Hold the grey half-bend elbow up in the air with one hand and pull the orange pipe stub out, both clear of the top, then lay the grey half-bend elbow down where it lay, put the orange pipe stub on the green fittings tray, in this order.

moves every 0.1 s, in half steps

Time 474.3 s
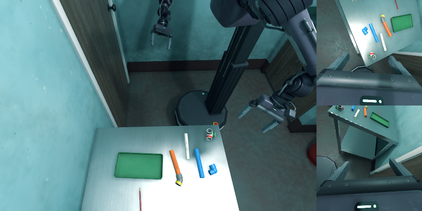C557 R505684484489561421412457479110e534594594 L601667337459589479414470540110e580554363

R501498502500500500460 L501498502500500500460
R502500499500502496460 L488496500497496499460
R502500496500506491460 L470490496494492497460
R502500492502510483500 L444484495490486494500
R500500488501512474500 L423478493484480493460
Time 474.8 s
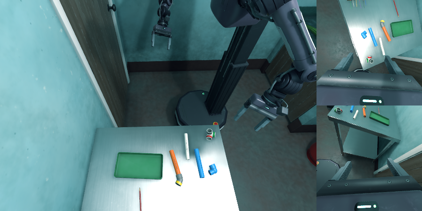C557 R505684482491562422408464483099e533594593 L594666336463589473410474536088e573550368

R499500487500514472460 L411474493482476492464
R503500485500516472461 L408472492483476491500
R503500485502516471500 L410472491483476491500
R505500484501516469500 L413474492482476492500
R505498484501516469500 L413474492482476492500e438494634
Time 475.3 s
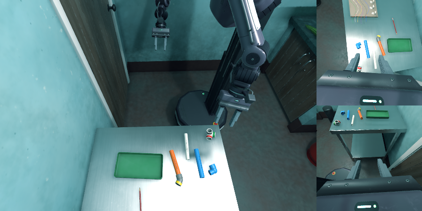C557 R505684477497564423400492497045e529595589 L569659333479585451403486518052e550541399

R505498484500514472500 L412472490482474492500
R505498484500514472500 L411470489483474494500
R504500482502516471500 L412472490483474491500
R504500482502516471500 L413474489483474491500
R504498482502516471500 L413474489482476492500
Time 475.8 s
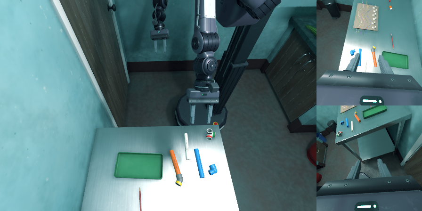C557 R505684473504565424403520512045e526597585 L543652331499576435400495496052e541545428

R504498482502516471500 L412474490482476492500e483532539
R503498480500514472500 L412472490482476492500
R505500484500512475500 L425476490485478494500
R505498488501510481500 L444482495490484494500
R503498494500506488500 L469488497494490497500
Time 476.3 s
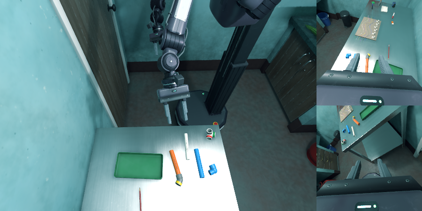C557 R505684468511564424413544524045e524600581 L520645328519565426403500476052e536553435

L490494499
R504498500
hold
hold
hold
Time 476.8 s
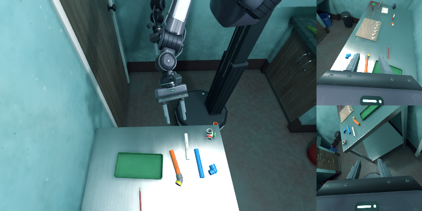C557 R506684468511563423414544524045e524600581 L520645328519564426403500475052e536554435

L502500499
L504500500
hold
L504498500
hold
hold
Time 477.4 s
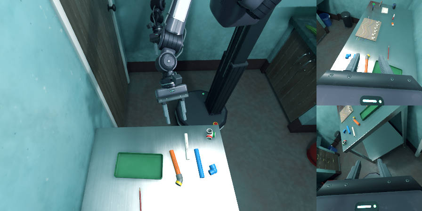C557 R506684468511563423414544524045e524600581 L520645328519564426403500475052e536554435

hold
L503500501
L503504501
Re495498496 L503508501e498512497
Re496502498 L503510501e498516497
R502496499e498508501 L503512501e499520498
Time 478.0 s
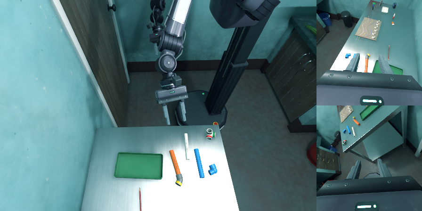C557 R505684468511563423414544524045e523600581 L520647328519564426403500475052e536555435

Re499510503 L502514499e499522498
Re499512503 L503518501e498524497
Re499512503 L503520501e498526497
Re500514504 L504526500e498530497
Re502516503 L503528498e496534498
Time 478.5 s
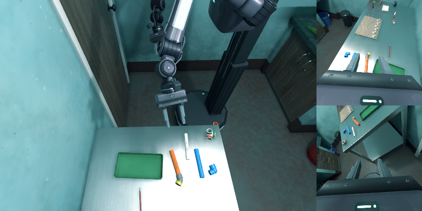C557 R505684468511563423414544525045e524603583 L520654328519564426403500475052e536561435

Re503518505 L502528499e497536499
Re503520505 L501530502e499536498
Re503522505 L503534501e499538498
Re503522505 L504536500e498542497
R502496499e503522505 L503538501e498544497
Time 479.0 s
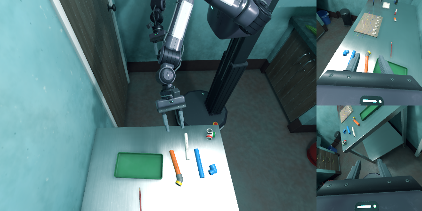C557 R505684468511563423414544525045e526609585 L520664328519564426403500475052e536571435

Re503524505 L503538501e499544498
Re503526505 L502540499e496546498
Re502526503 L502542499e496546498
Re502524503 L502542499e496546498
Re502526503 L503544501e496546498
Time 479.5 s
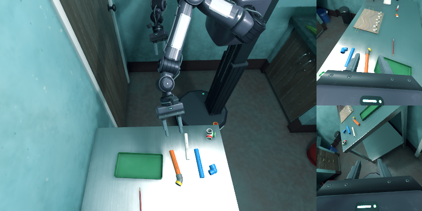C557 R505684468511563424414544525045e527615587 L520675328519564426403500475052e536583435

Re502524503 L503544501e495546496
Re501524502 L503540501e498542497
Re501526502 L503538501e498542497
Re501526502 L503536501e499542498
Re501526502 L502540499e498546497
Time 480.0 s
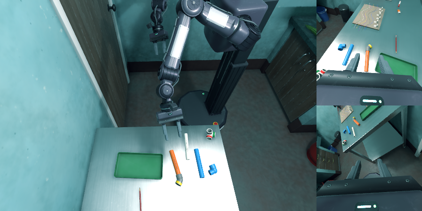C557 R505684468511563424414544525045e529622589 L520687328519564426403500475052e536594435

Re503528501 L502540499e499546498
Re503530501 L503542501e499546498
Re503530501 L503540501e497546499
Re502528499 L503540501e496546498
Re502526499 L502540499e498544497
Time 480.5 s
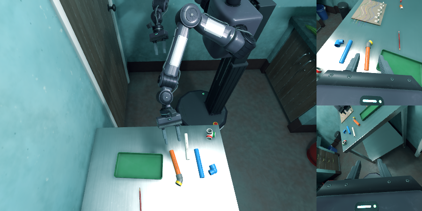C557 R505684468511563423414544525045e530630590 L520699328519564426403500475052e536606435

R503500501e502528499 L502540499e499544498
Re502528499 L502536499e500544500
Re501528497 L503532501e501542502
Re498530497 L503532501e500540500
Re498526497 L503530501e499536498
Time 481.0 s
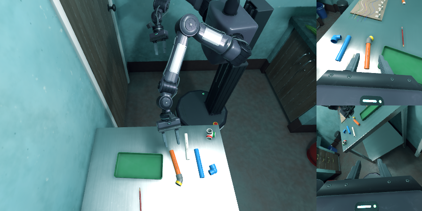C557 R505684468511564424414544524045e531638590 L520708328519564426403500475052e536616435

R502500499e498520497 L502528499e499532498
Re498516497 L502526499e498530497
Re498516497 L503524501e498528497
Re498514497 L503520501e497524499
R503500501e498512497 L503516501e497522499
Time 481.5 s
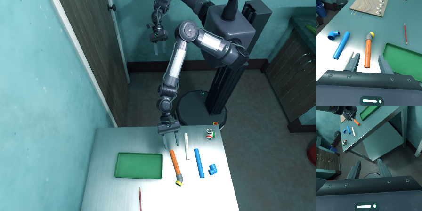C557 R505684468511563424414544525045e531643590 L520715328519564426403500475052e536623435

Re498510497 L502514499e498518497
L503512501e498516497
L502508499
hold
hold
hold
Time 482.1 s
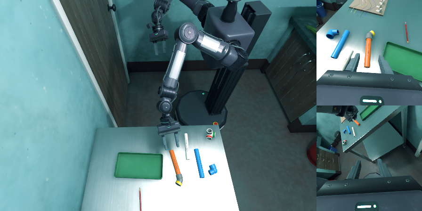C557 R505684468511563424414544524045e532644590 L520717328519564426403500475052e536626435

L508508482
L514516460
L521526435
L527534418
R503500498 L528536415e485554437
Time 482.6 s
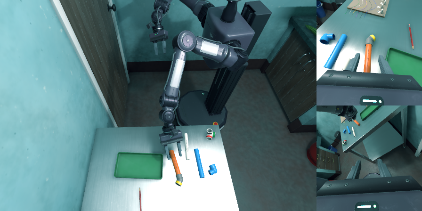C557 R505684468511563423414544524045e532644590 L524723315520565426403500474052e533632424

L526532423498500501500e486562451
L519530441e488560463
L515530457
L511530471
L508528477
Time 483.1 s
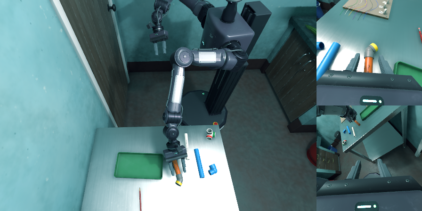C557 R505684468511563424414544525045e532645590 L528732299520564426403500474052e531645413

L506524485
L504516491
L502508496
hold
hold
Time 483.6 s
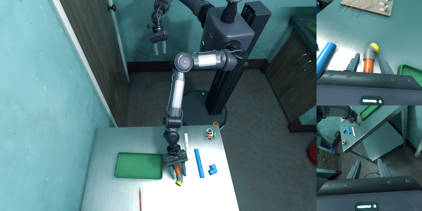C557 R505684467511564424414544525045e532645590 L529736297519564426403500474052e531648410

L504498502500500500460
L501498502500500500460
L501498502500500500460
hold
hold
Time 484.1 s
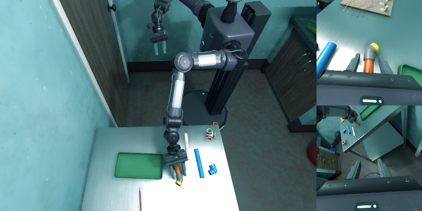C557 R505684467511564424414544524045e532645590 L529736297520564426403500474043e531648410

L501498502500500500460
L503498501500500500468
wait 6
L501498502
L501496502
hold
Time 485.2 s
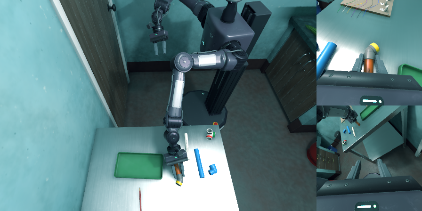C557 R506684467511564424414544524045e532645590 L529736297520564426403500474031e531648410

L501496502
hold
hold
L501480502
R502498499500502500500 L502462503501500502500
R506498487502504495500 L500448509503500505500
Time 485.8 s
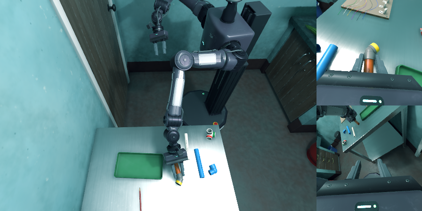C557 R505684467511564424414545525045e531645590 L529732297519565426403500475031e531645411

R512498473502506487500 L502442515505502509500
R515498453502512478500 L498454524509502516500
R518498439500516472500 L495470532513502523500
R522496433499516470500 L495480540515504526500
R522496433499516470500 L496486541516504528500
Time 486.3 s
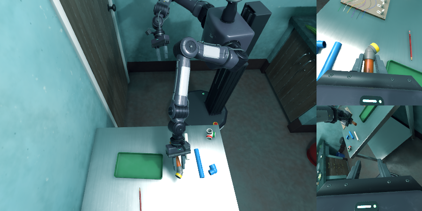C557 R509684454516562423429561535045e523645580 L528722304506573432404486476031e535629415

R523496434502516471500 L495486544517504530500
R520496434502516471500e467502445 L495486544518504531500
R522494433499516470500e471504445 L494486547518504531500
R520496434499516470500 L494486547519504529500
R521496435502516471500 L493484545519504529500e539454483
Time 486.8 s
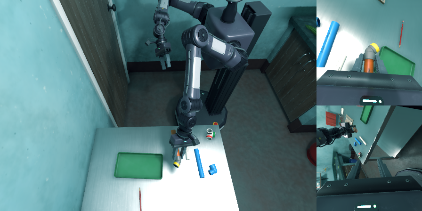C557 R515683434521557421455578544045e514646565 L526719316481582445410463475031e544615414

R521496435502518471500 L495484544517504530500e541456479
R520494434499516470500 L496484546517504530500
R518496435499516470500 L494482547518504531500
R519496436502516471500 L493482545518504531500
R521494435502516471500 L493482545517504530500
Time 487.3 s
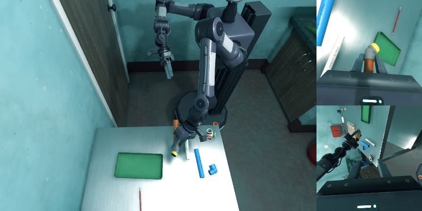C557 R519683417524553419483585550045e509651548 L524715327458581458422445471031e555604408

R521496435499516470500 L494480547517506530500
R518496435499518470500 L494480547517506530500
R518494435502518471500 L494480547517504530500
R521494435502516471500 L494480547517504530500
R521496435499516470500e503518441 L496480546518504531500
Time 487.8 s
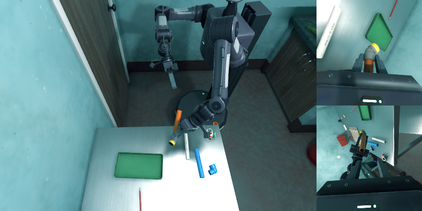C557 R524682398525547416516584552045e508657531 L522710340435571473438430464031e567598400

R517496437500516472500 L495478544517504530500
R513496449501514477500 L497482539514504524500
R511496466500510484500 L500488528510504517500
R506498485 L499492514503502510500
R503498498499500498500 L499496507
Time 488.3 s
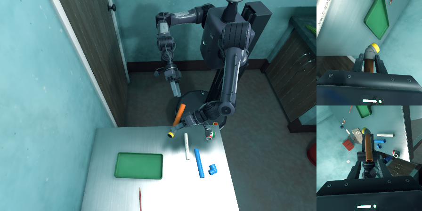C557 R527681384525543413539578549045e510660520 L521706349420558483453423456031e574598392

hold
hold
hold
hold
R504496502
R505496504
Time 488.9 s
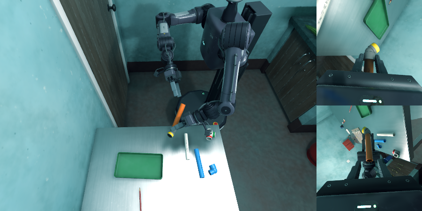C557 R528681384525542413539578549045e510660520 L521706349420558483453423456031e574598392

R503496505
hold
hold
hold
R506506490
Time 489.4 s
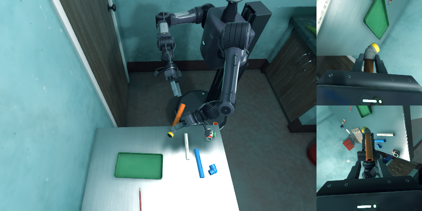C557 R528681384525542413539578549045e510660520 L521706349420558483453423456031e574598392

R511512475
R515520462498500501500
R516522454
R515522457497502499500
R513518463
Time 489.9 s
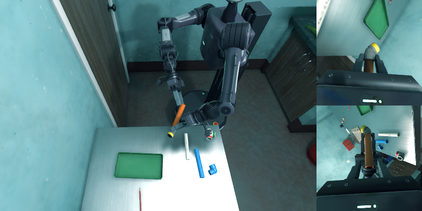C557 R531687372525541412540578548045e513663510 L521706349420558483453423456031e574598392

R510512476 L502496503
R506506487
R504502495
hold
hold
R501496502500500500460
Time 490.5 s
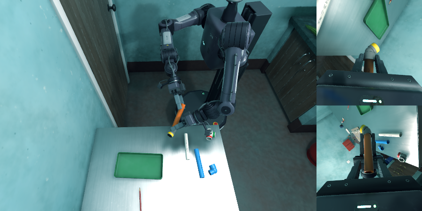C557 R532688369525541412540579548045e515664506 L521706349420558483453423456031e574598392

R501496502500500500460
R502498503500500500460
hold
hold
R501498502500500500470
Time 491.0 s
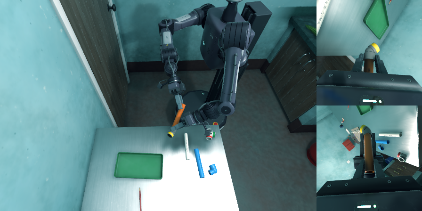C557 R532688369525541412540578548024e515664506 L521706349420558483453423456031e574598392

hold
hold
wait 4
R505492509502494508500
R509488516506488515500
R512486516507484517500
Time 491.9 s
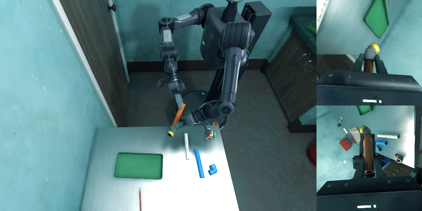C557 R532688370526546415532579552024e515661506 L521705350419557484454423456031e575598392

R513484515507482517500 L502500496499500498500
R514482517507482517500
R513482518507482517500
R514482520507482517500
R514482520509484516500
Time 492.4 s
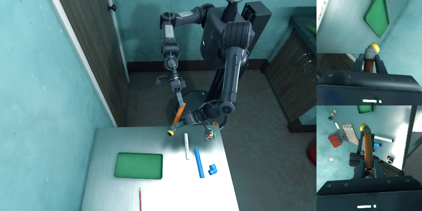C557 R533686372528556422512578561024e517651503 L521705351419557485454423456031e575598393

R516480521508482514500
R518478524508482514500
R519474526509482516500
R519472530509482516500
R517476530508482514500
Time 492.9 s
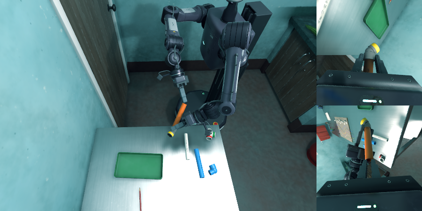C557 R536682376529565430494574567010e519641501 L521706349420558484454423456031e575598392

R511484524508484514500
R507492512505490509500
R505496504502498503500
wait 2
R502498503500500500540
R502498503500500500540
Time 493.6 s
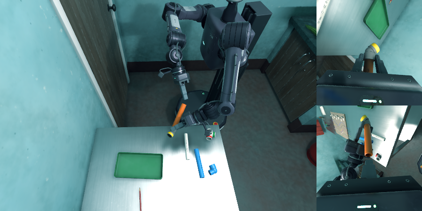C557 R537680379529570435484571569000e521636501 L521706349420558484453423456031e574598392

R502498503500500500540
R502498503500500500540
R501498502500500500537
hold
hold
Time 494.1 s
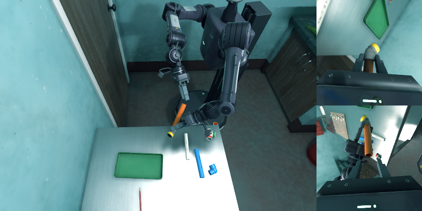C557 R537680379529570435484571569044e521636501 L521706349420558484453423456031e574598392

hold
R501500502497502499500
R499504498497504495500
R493510492494508490500
R488514486491514484500
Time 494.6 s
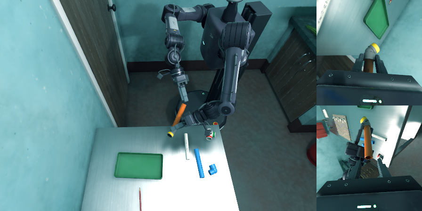C557 R536682377530566431491574567044e520639501 L521706349420558484453423456031e574598392

R486516483491518480500
R486518480491516480500
R488518479490514483500
R495516480492512486500
R499514482494510490500
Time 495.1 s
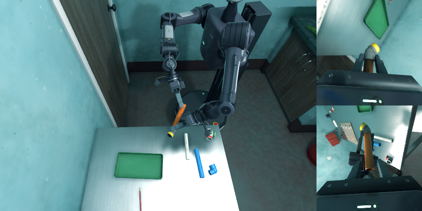C557 R532687371530556423512578562044e518650501 L521706349420558484453423456031e574598392

R501510486496506493500
R502508492
R503502498
hold
R501498502500500500460
R502498503500500500460
R502498503498500501460
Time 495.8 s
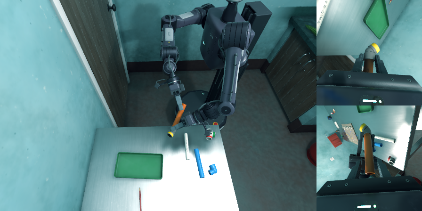C557 R532689368530554421516578560044e518653500 L521706349420558484453423456031e574598392

hold
R502498503500500500500
R502498503500500500464
hold
hold
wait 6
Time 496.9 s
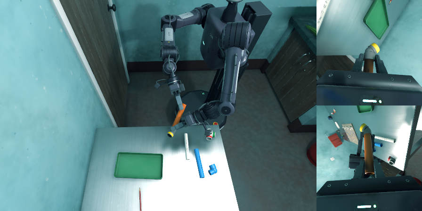C557 R532689369530554421516579560024e518653500 L521706349420558484454423456031e574598392

R502498503494510490500
R503496505490520478500
R502492508487522473500
R505492509487522473500
R505490509487524473500
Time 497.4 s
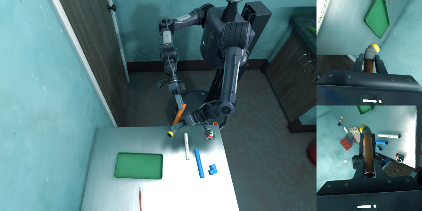C557 R532688369526543414535579550023e515664506 L521706350420558485453423457031e574598393

R507490508486522471500
R507490508486522471500
R507488508488518475500
R508488509496502493500
R509488511505486513500
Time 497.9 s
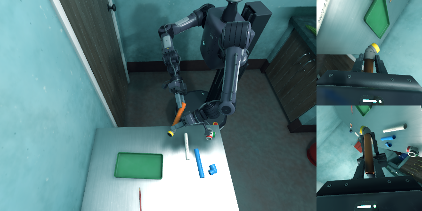C557 R532688370517530406559574534024e515675510 L521705350420558485453423456031e575598393

R510488510511476524500
R513488511513474527500
R514488513513474527500
R512486514512474525500
R513484515512472525500
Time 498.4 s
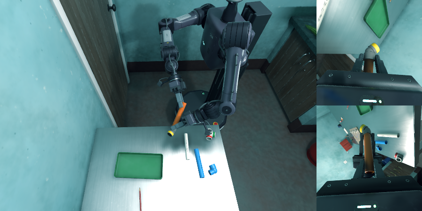C557 R533687371525544414535579551024e515661506 L521705350419557485454423456031e575598392

R513484515513474527500
R512488514513474527500
R507492512511478524500
R503494510506488515500
hold
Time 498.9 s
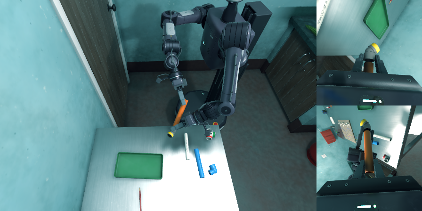C557 R535685373530560426504577564024e518647501 L521706349420558484453423456031e574598392

hold
hold
R489500513 L512500489499500498500
R474500526499502498500 L521504472498500497500
R456502536494506494500e479510540 L523508459495498491500
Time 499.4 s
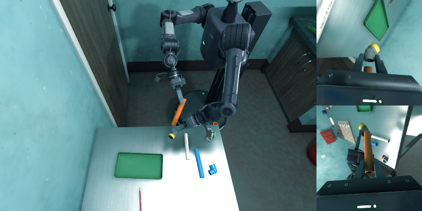C557 R532685376530560426504577564024e516648504 L523707346421559483452424456031e575599391

R445504540492512491500 L522512453491498484500
R439506539489518485500 L515514457486496476500
R437508531486522480500 L510516460481496471500
R437510527485524478500 L505516460481496470500
R440510525485524481500 L505516460482494469500
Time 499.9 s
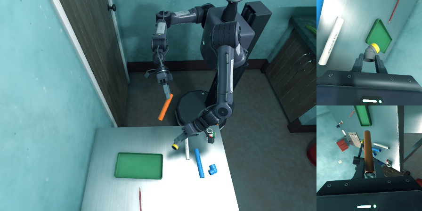C557 R515687385524548416527580553024e510658519 L526711334436572473437431465031e566601397

R454508519488520486500 L505516460482494469500
R467506514491514489500 L506516462482496469500
R484500509496508493500 L508514461482496469500
L506514462482496469500
L504512463481496470500
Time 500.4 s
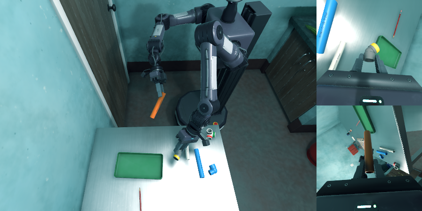C557 R506689388518540410539581544024e509665525 L527716323458581459421445471031e552607406

L506512462480496468500
L506512462481494467500
R501498502 L504512463482494469500
L505510460481496470500
L505510460481496470500
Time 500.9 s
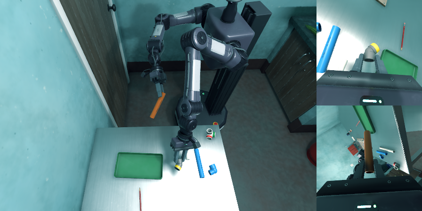C557 R506689388518540410539581544024e509665525 L528720312486581443409467476031e541619413

L506508462482496469500
L505508465482496469500
L505510465481496471500
L504514466482496473500
L505524472486496476500
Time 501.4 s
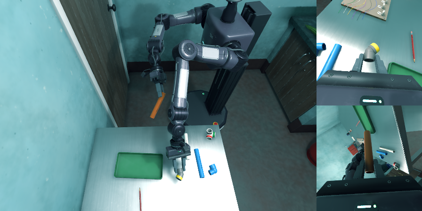C557 R506689388518540410539581544024e509665525 L529724301510571430404490476031e533636414

L505534481489498481500e488558486
L504540491492500491500
L502542496496500498500
L501532502
L501520502500500500521
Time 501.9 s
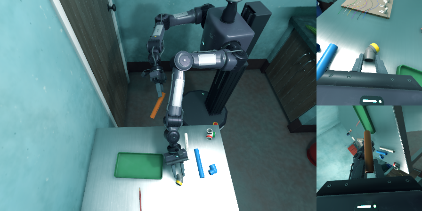C557 R506689388518540410539581544024e509665525 L529735297519564426403500474031e531647411

L502508503
hold
hold
hold
hold
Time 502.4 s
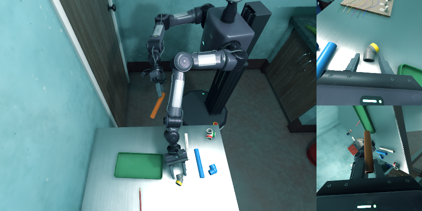C557 R506689388518540410539581544024e509665525 L529736297519564426403500474052e531648411

hold
hold
hold
L499482507
L498466513500500500494
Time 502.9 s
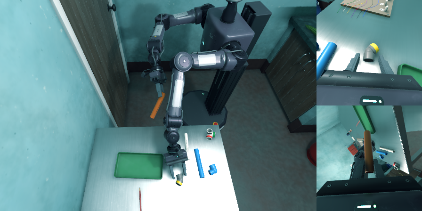C557 R506689388518540410539581544024e509665525 L529736297520564426403500474052e531647412

L495452519502500503500
L493448525504502507500
L492456530508502514500
L489468534512504521500
L486478536515506526500
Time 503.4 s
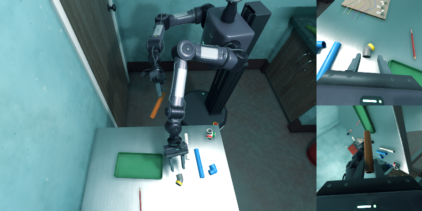C557 R506689388518540410539581544024e509665525 L526724304511570429403491476046e533634417

R503498501 L484482537517506530500
R506498494 L484484537518504531500
R508498486 L485484538518504531500
R512498477 L485482538518506531500e533448481
R515498471 L485482538518506531500
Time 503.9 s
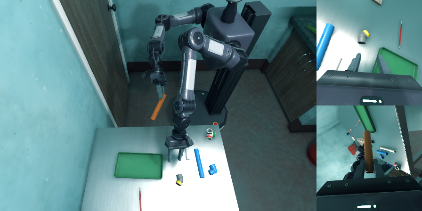C557 R508689384518540410539581544024e510665522 L522720314486580442408467478046e541618415

R516498468498502501500 L484482537517506530500
R516498468 L485482538517506530500
R516498468 L483480539518506531500
R514496467 L483480539518506531500
R515496466 L484478537516506532500
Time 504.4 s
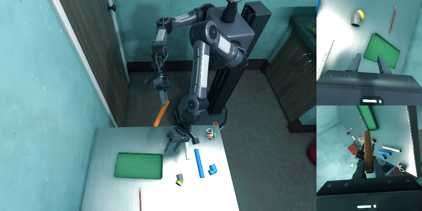C557 R512689374517540410539581543024e512665512 L517715324459580457420446475046e551608410

R514498469 L485478538516506532500
R512498477 L485478538517506530500
R510498485 L485478538517506530500
R506498494 L486478540518506531500
L485476538518506531500
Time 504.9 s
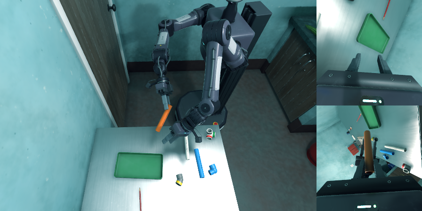C557 R514689368517540410539581543024e515664506 L512709334434570472437429468046e561602401

L485476538517506530500
L485478538514506529500e534500455
L482482538511506524500
L479486535510504517500
R501498502 L475492533506502510500
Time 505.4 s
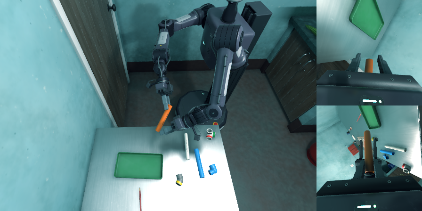C557 R514689368517540410539581543024e515664506 L507705344419556484453421461046e568601393

L472498532
L478500526501500502500
L486500520
L494498510
L500498504
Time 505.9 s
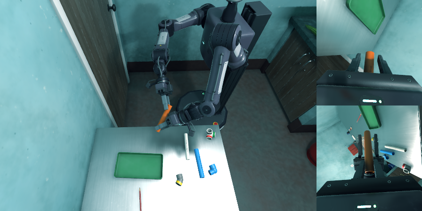C557 R514689368517540410539581543024e515664506 L501705349417554485455420460046e567601395

hold
L501498502500500500460
L501498502500500500460
R502498503 L502498503500500500460
hold
L503496501498500501465
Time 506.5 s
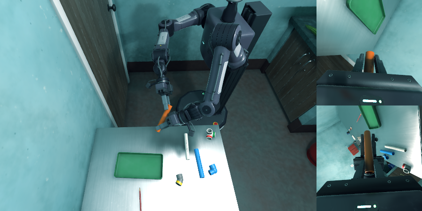C557 R514689368517540410539581543024e515664506 L501705349417554485455420460028e567601395

hold
hold
hold
L502498503
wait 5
R500498504
hold
hold
R499496503500500500520
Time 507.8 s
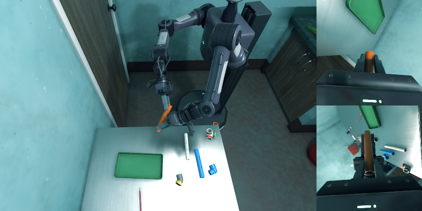C557 R514689368517540410539581543024e515664506 L501705349417554484455420460024e567601395

hold
hold
R502498503
hold
hold
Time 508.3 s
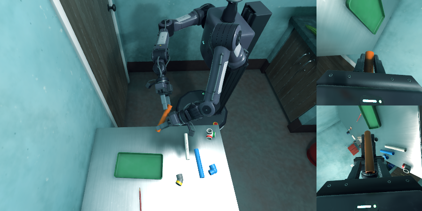C557 R514689368517540410539581543044e515664506 L501705349417554484455420461024e567601395

R503498505
R499492519
R495484535 L500498500499502498500
R492478555 L501498493494504497500
R489474570e479490565 L501498481487508498500
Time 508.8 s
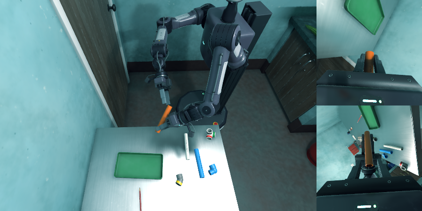C557 R512685377517540410539581543044e512664513 L501705348418554485453419464024e566601395

R486474581 L496500472482514496500
R487476586 L488502467475520493500
R486478589 L483506470473520492500
R487480586 L479510475474520494500
R490484572 L477510479472520495500
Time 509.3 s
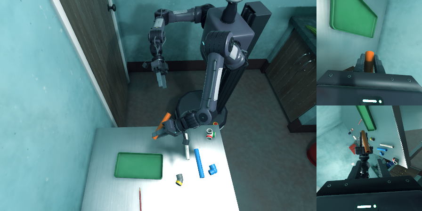C557 R508680398517540410539581543044e508663535 L497707340418556487445417490024e561607392

R493488552 L477510479471520493500
R497494527 L478510478473520492500
L478510478474520494500
L477510476474520494500
L476510477471520493500
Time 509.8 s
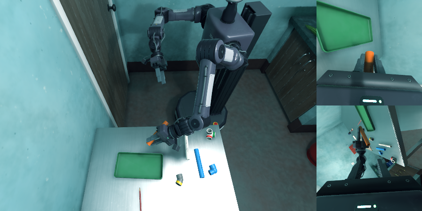C557 R507679404517540410539581543044e508663541 L489711332419558488441423526024e555614390

L477508479471520493500
L477508481474520494500
L477508479474520494500
R504498502 L478510478471520493500
L478510478471520493500e469544502
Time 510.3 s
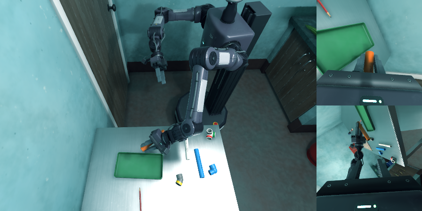C557 R507679404517540410539581543044e508663541 L482714326421560488445438556024e549622390

L477510479473520492500e469546502
L477510479473520492500
L478510478474520494500
L478510478474520494500
L478508478471520493500
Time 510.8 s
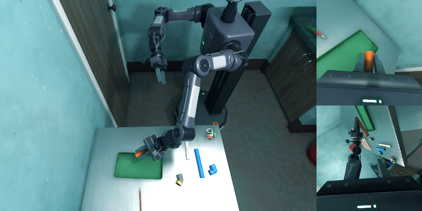C557 R507679404517540410539581543044e508663541 L475718319422562489456459580024e544633389

L478508478471520493500
L477508479474520494500
L478510478474520494500
L478510478471520493500
L477508476471520493500
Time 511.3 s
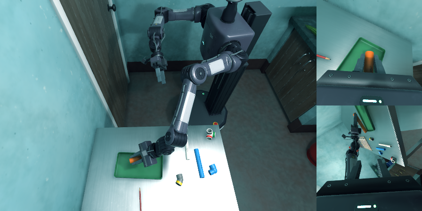C557 R507679404517540410539581543044e508663541 L468721312424564487471485595024e542643386

L478508478474520494500
L484506484479516496500
L490504490485512497500
L494500497
hold
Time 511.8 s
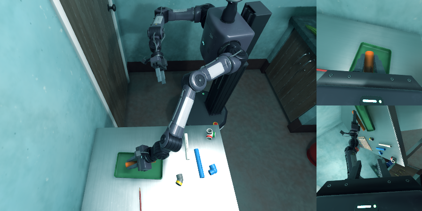C557 R507679404517540410539581543044e508663541 L464723308425564487482499598024e543650382

hold
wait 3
L503496505
hold
L503494505
hold
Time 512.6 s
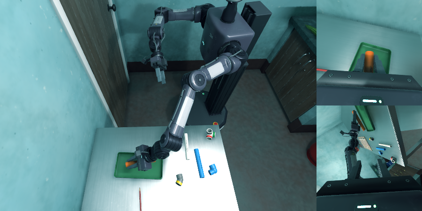C557 R507679404517540410539581543044e508663541 L464723309424564487482499598024e543650383

hold
hold
L504510502497500499500
L504522502
L502534503
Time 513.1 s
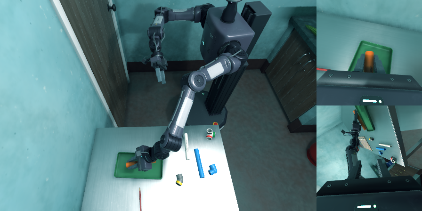C557 R507679404517540410539581543044e508663541 L464727309425564486482501598024e543651383

L504538502
L504534502e502538495
L504526502e498536497
L500518504e503526494
L502510503498500501516
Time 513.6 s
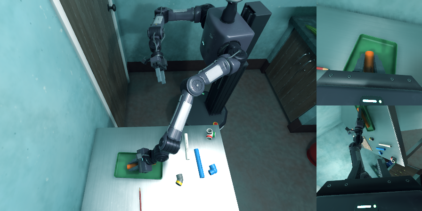C557 R507679404517540410539581543044e508663541 L464735308425564486482501598024e543658382

hold
hold
hold
hold
hold
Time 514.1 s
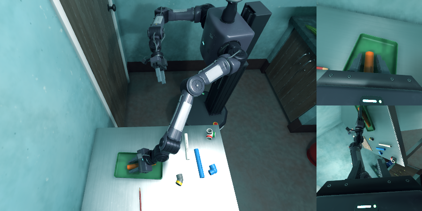C557 R507679404517540410539581543044e508663541 L465736308424564486482501598040e543659382

hold
hold
L504486502
L505470504
L510454506
L516444507
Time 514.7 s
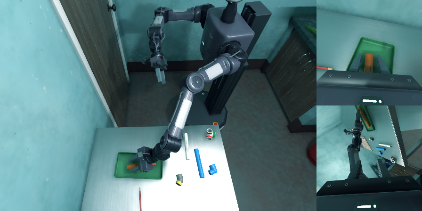C557 R507679404517540410539581543044e508663541 L466729309424564485482501598040e542654384

L528440509
L543442510
L554442513
L558444513
L550454511
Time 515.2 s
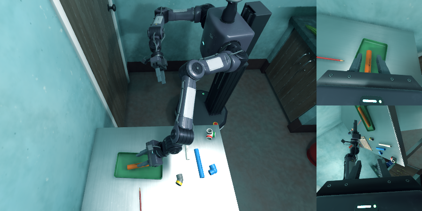C557 R507679404517540410539581543044e508663541 L478713311424564485482501598040e540642390

L537468509
L520482507
hold
hold
hold
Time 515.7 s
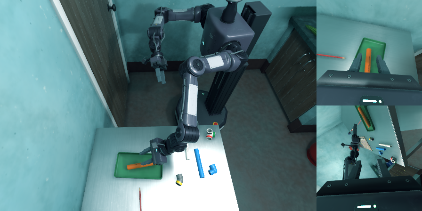C557 R507679404517540410539581543044e508663541 L482711312425564486482501598040e540638391

hold
hold
hold
hold
hold
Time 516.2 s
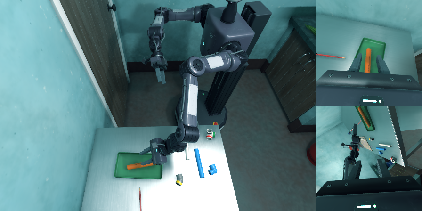C557 R507679404517540410539581543044e508663541 L482711312425564486482501598040e540638391

hold
hold
hold
hold
hold
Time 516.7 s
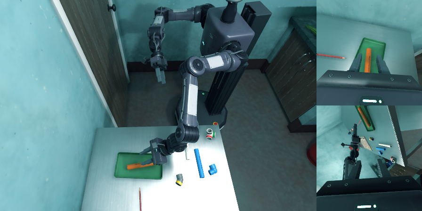C557 R507679404517540410539581543044e508663541 L482711312425564486482501598040e540638391

done
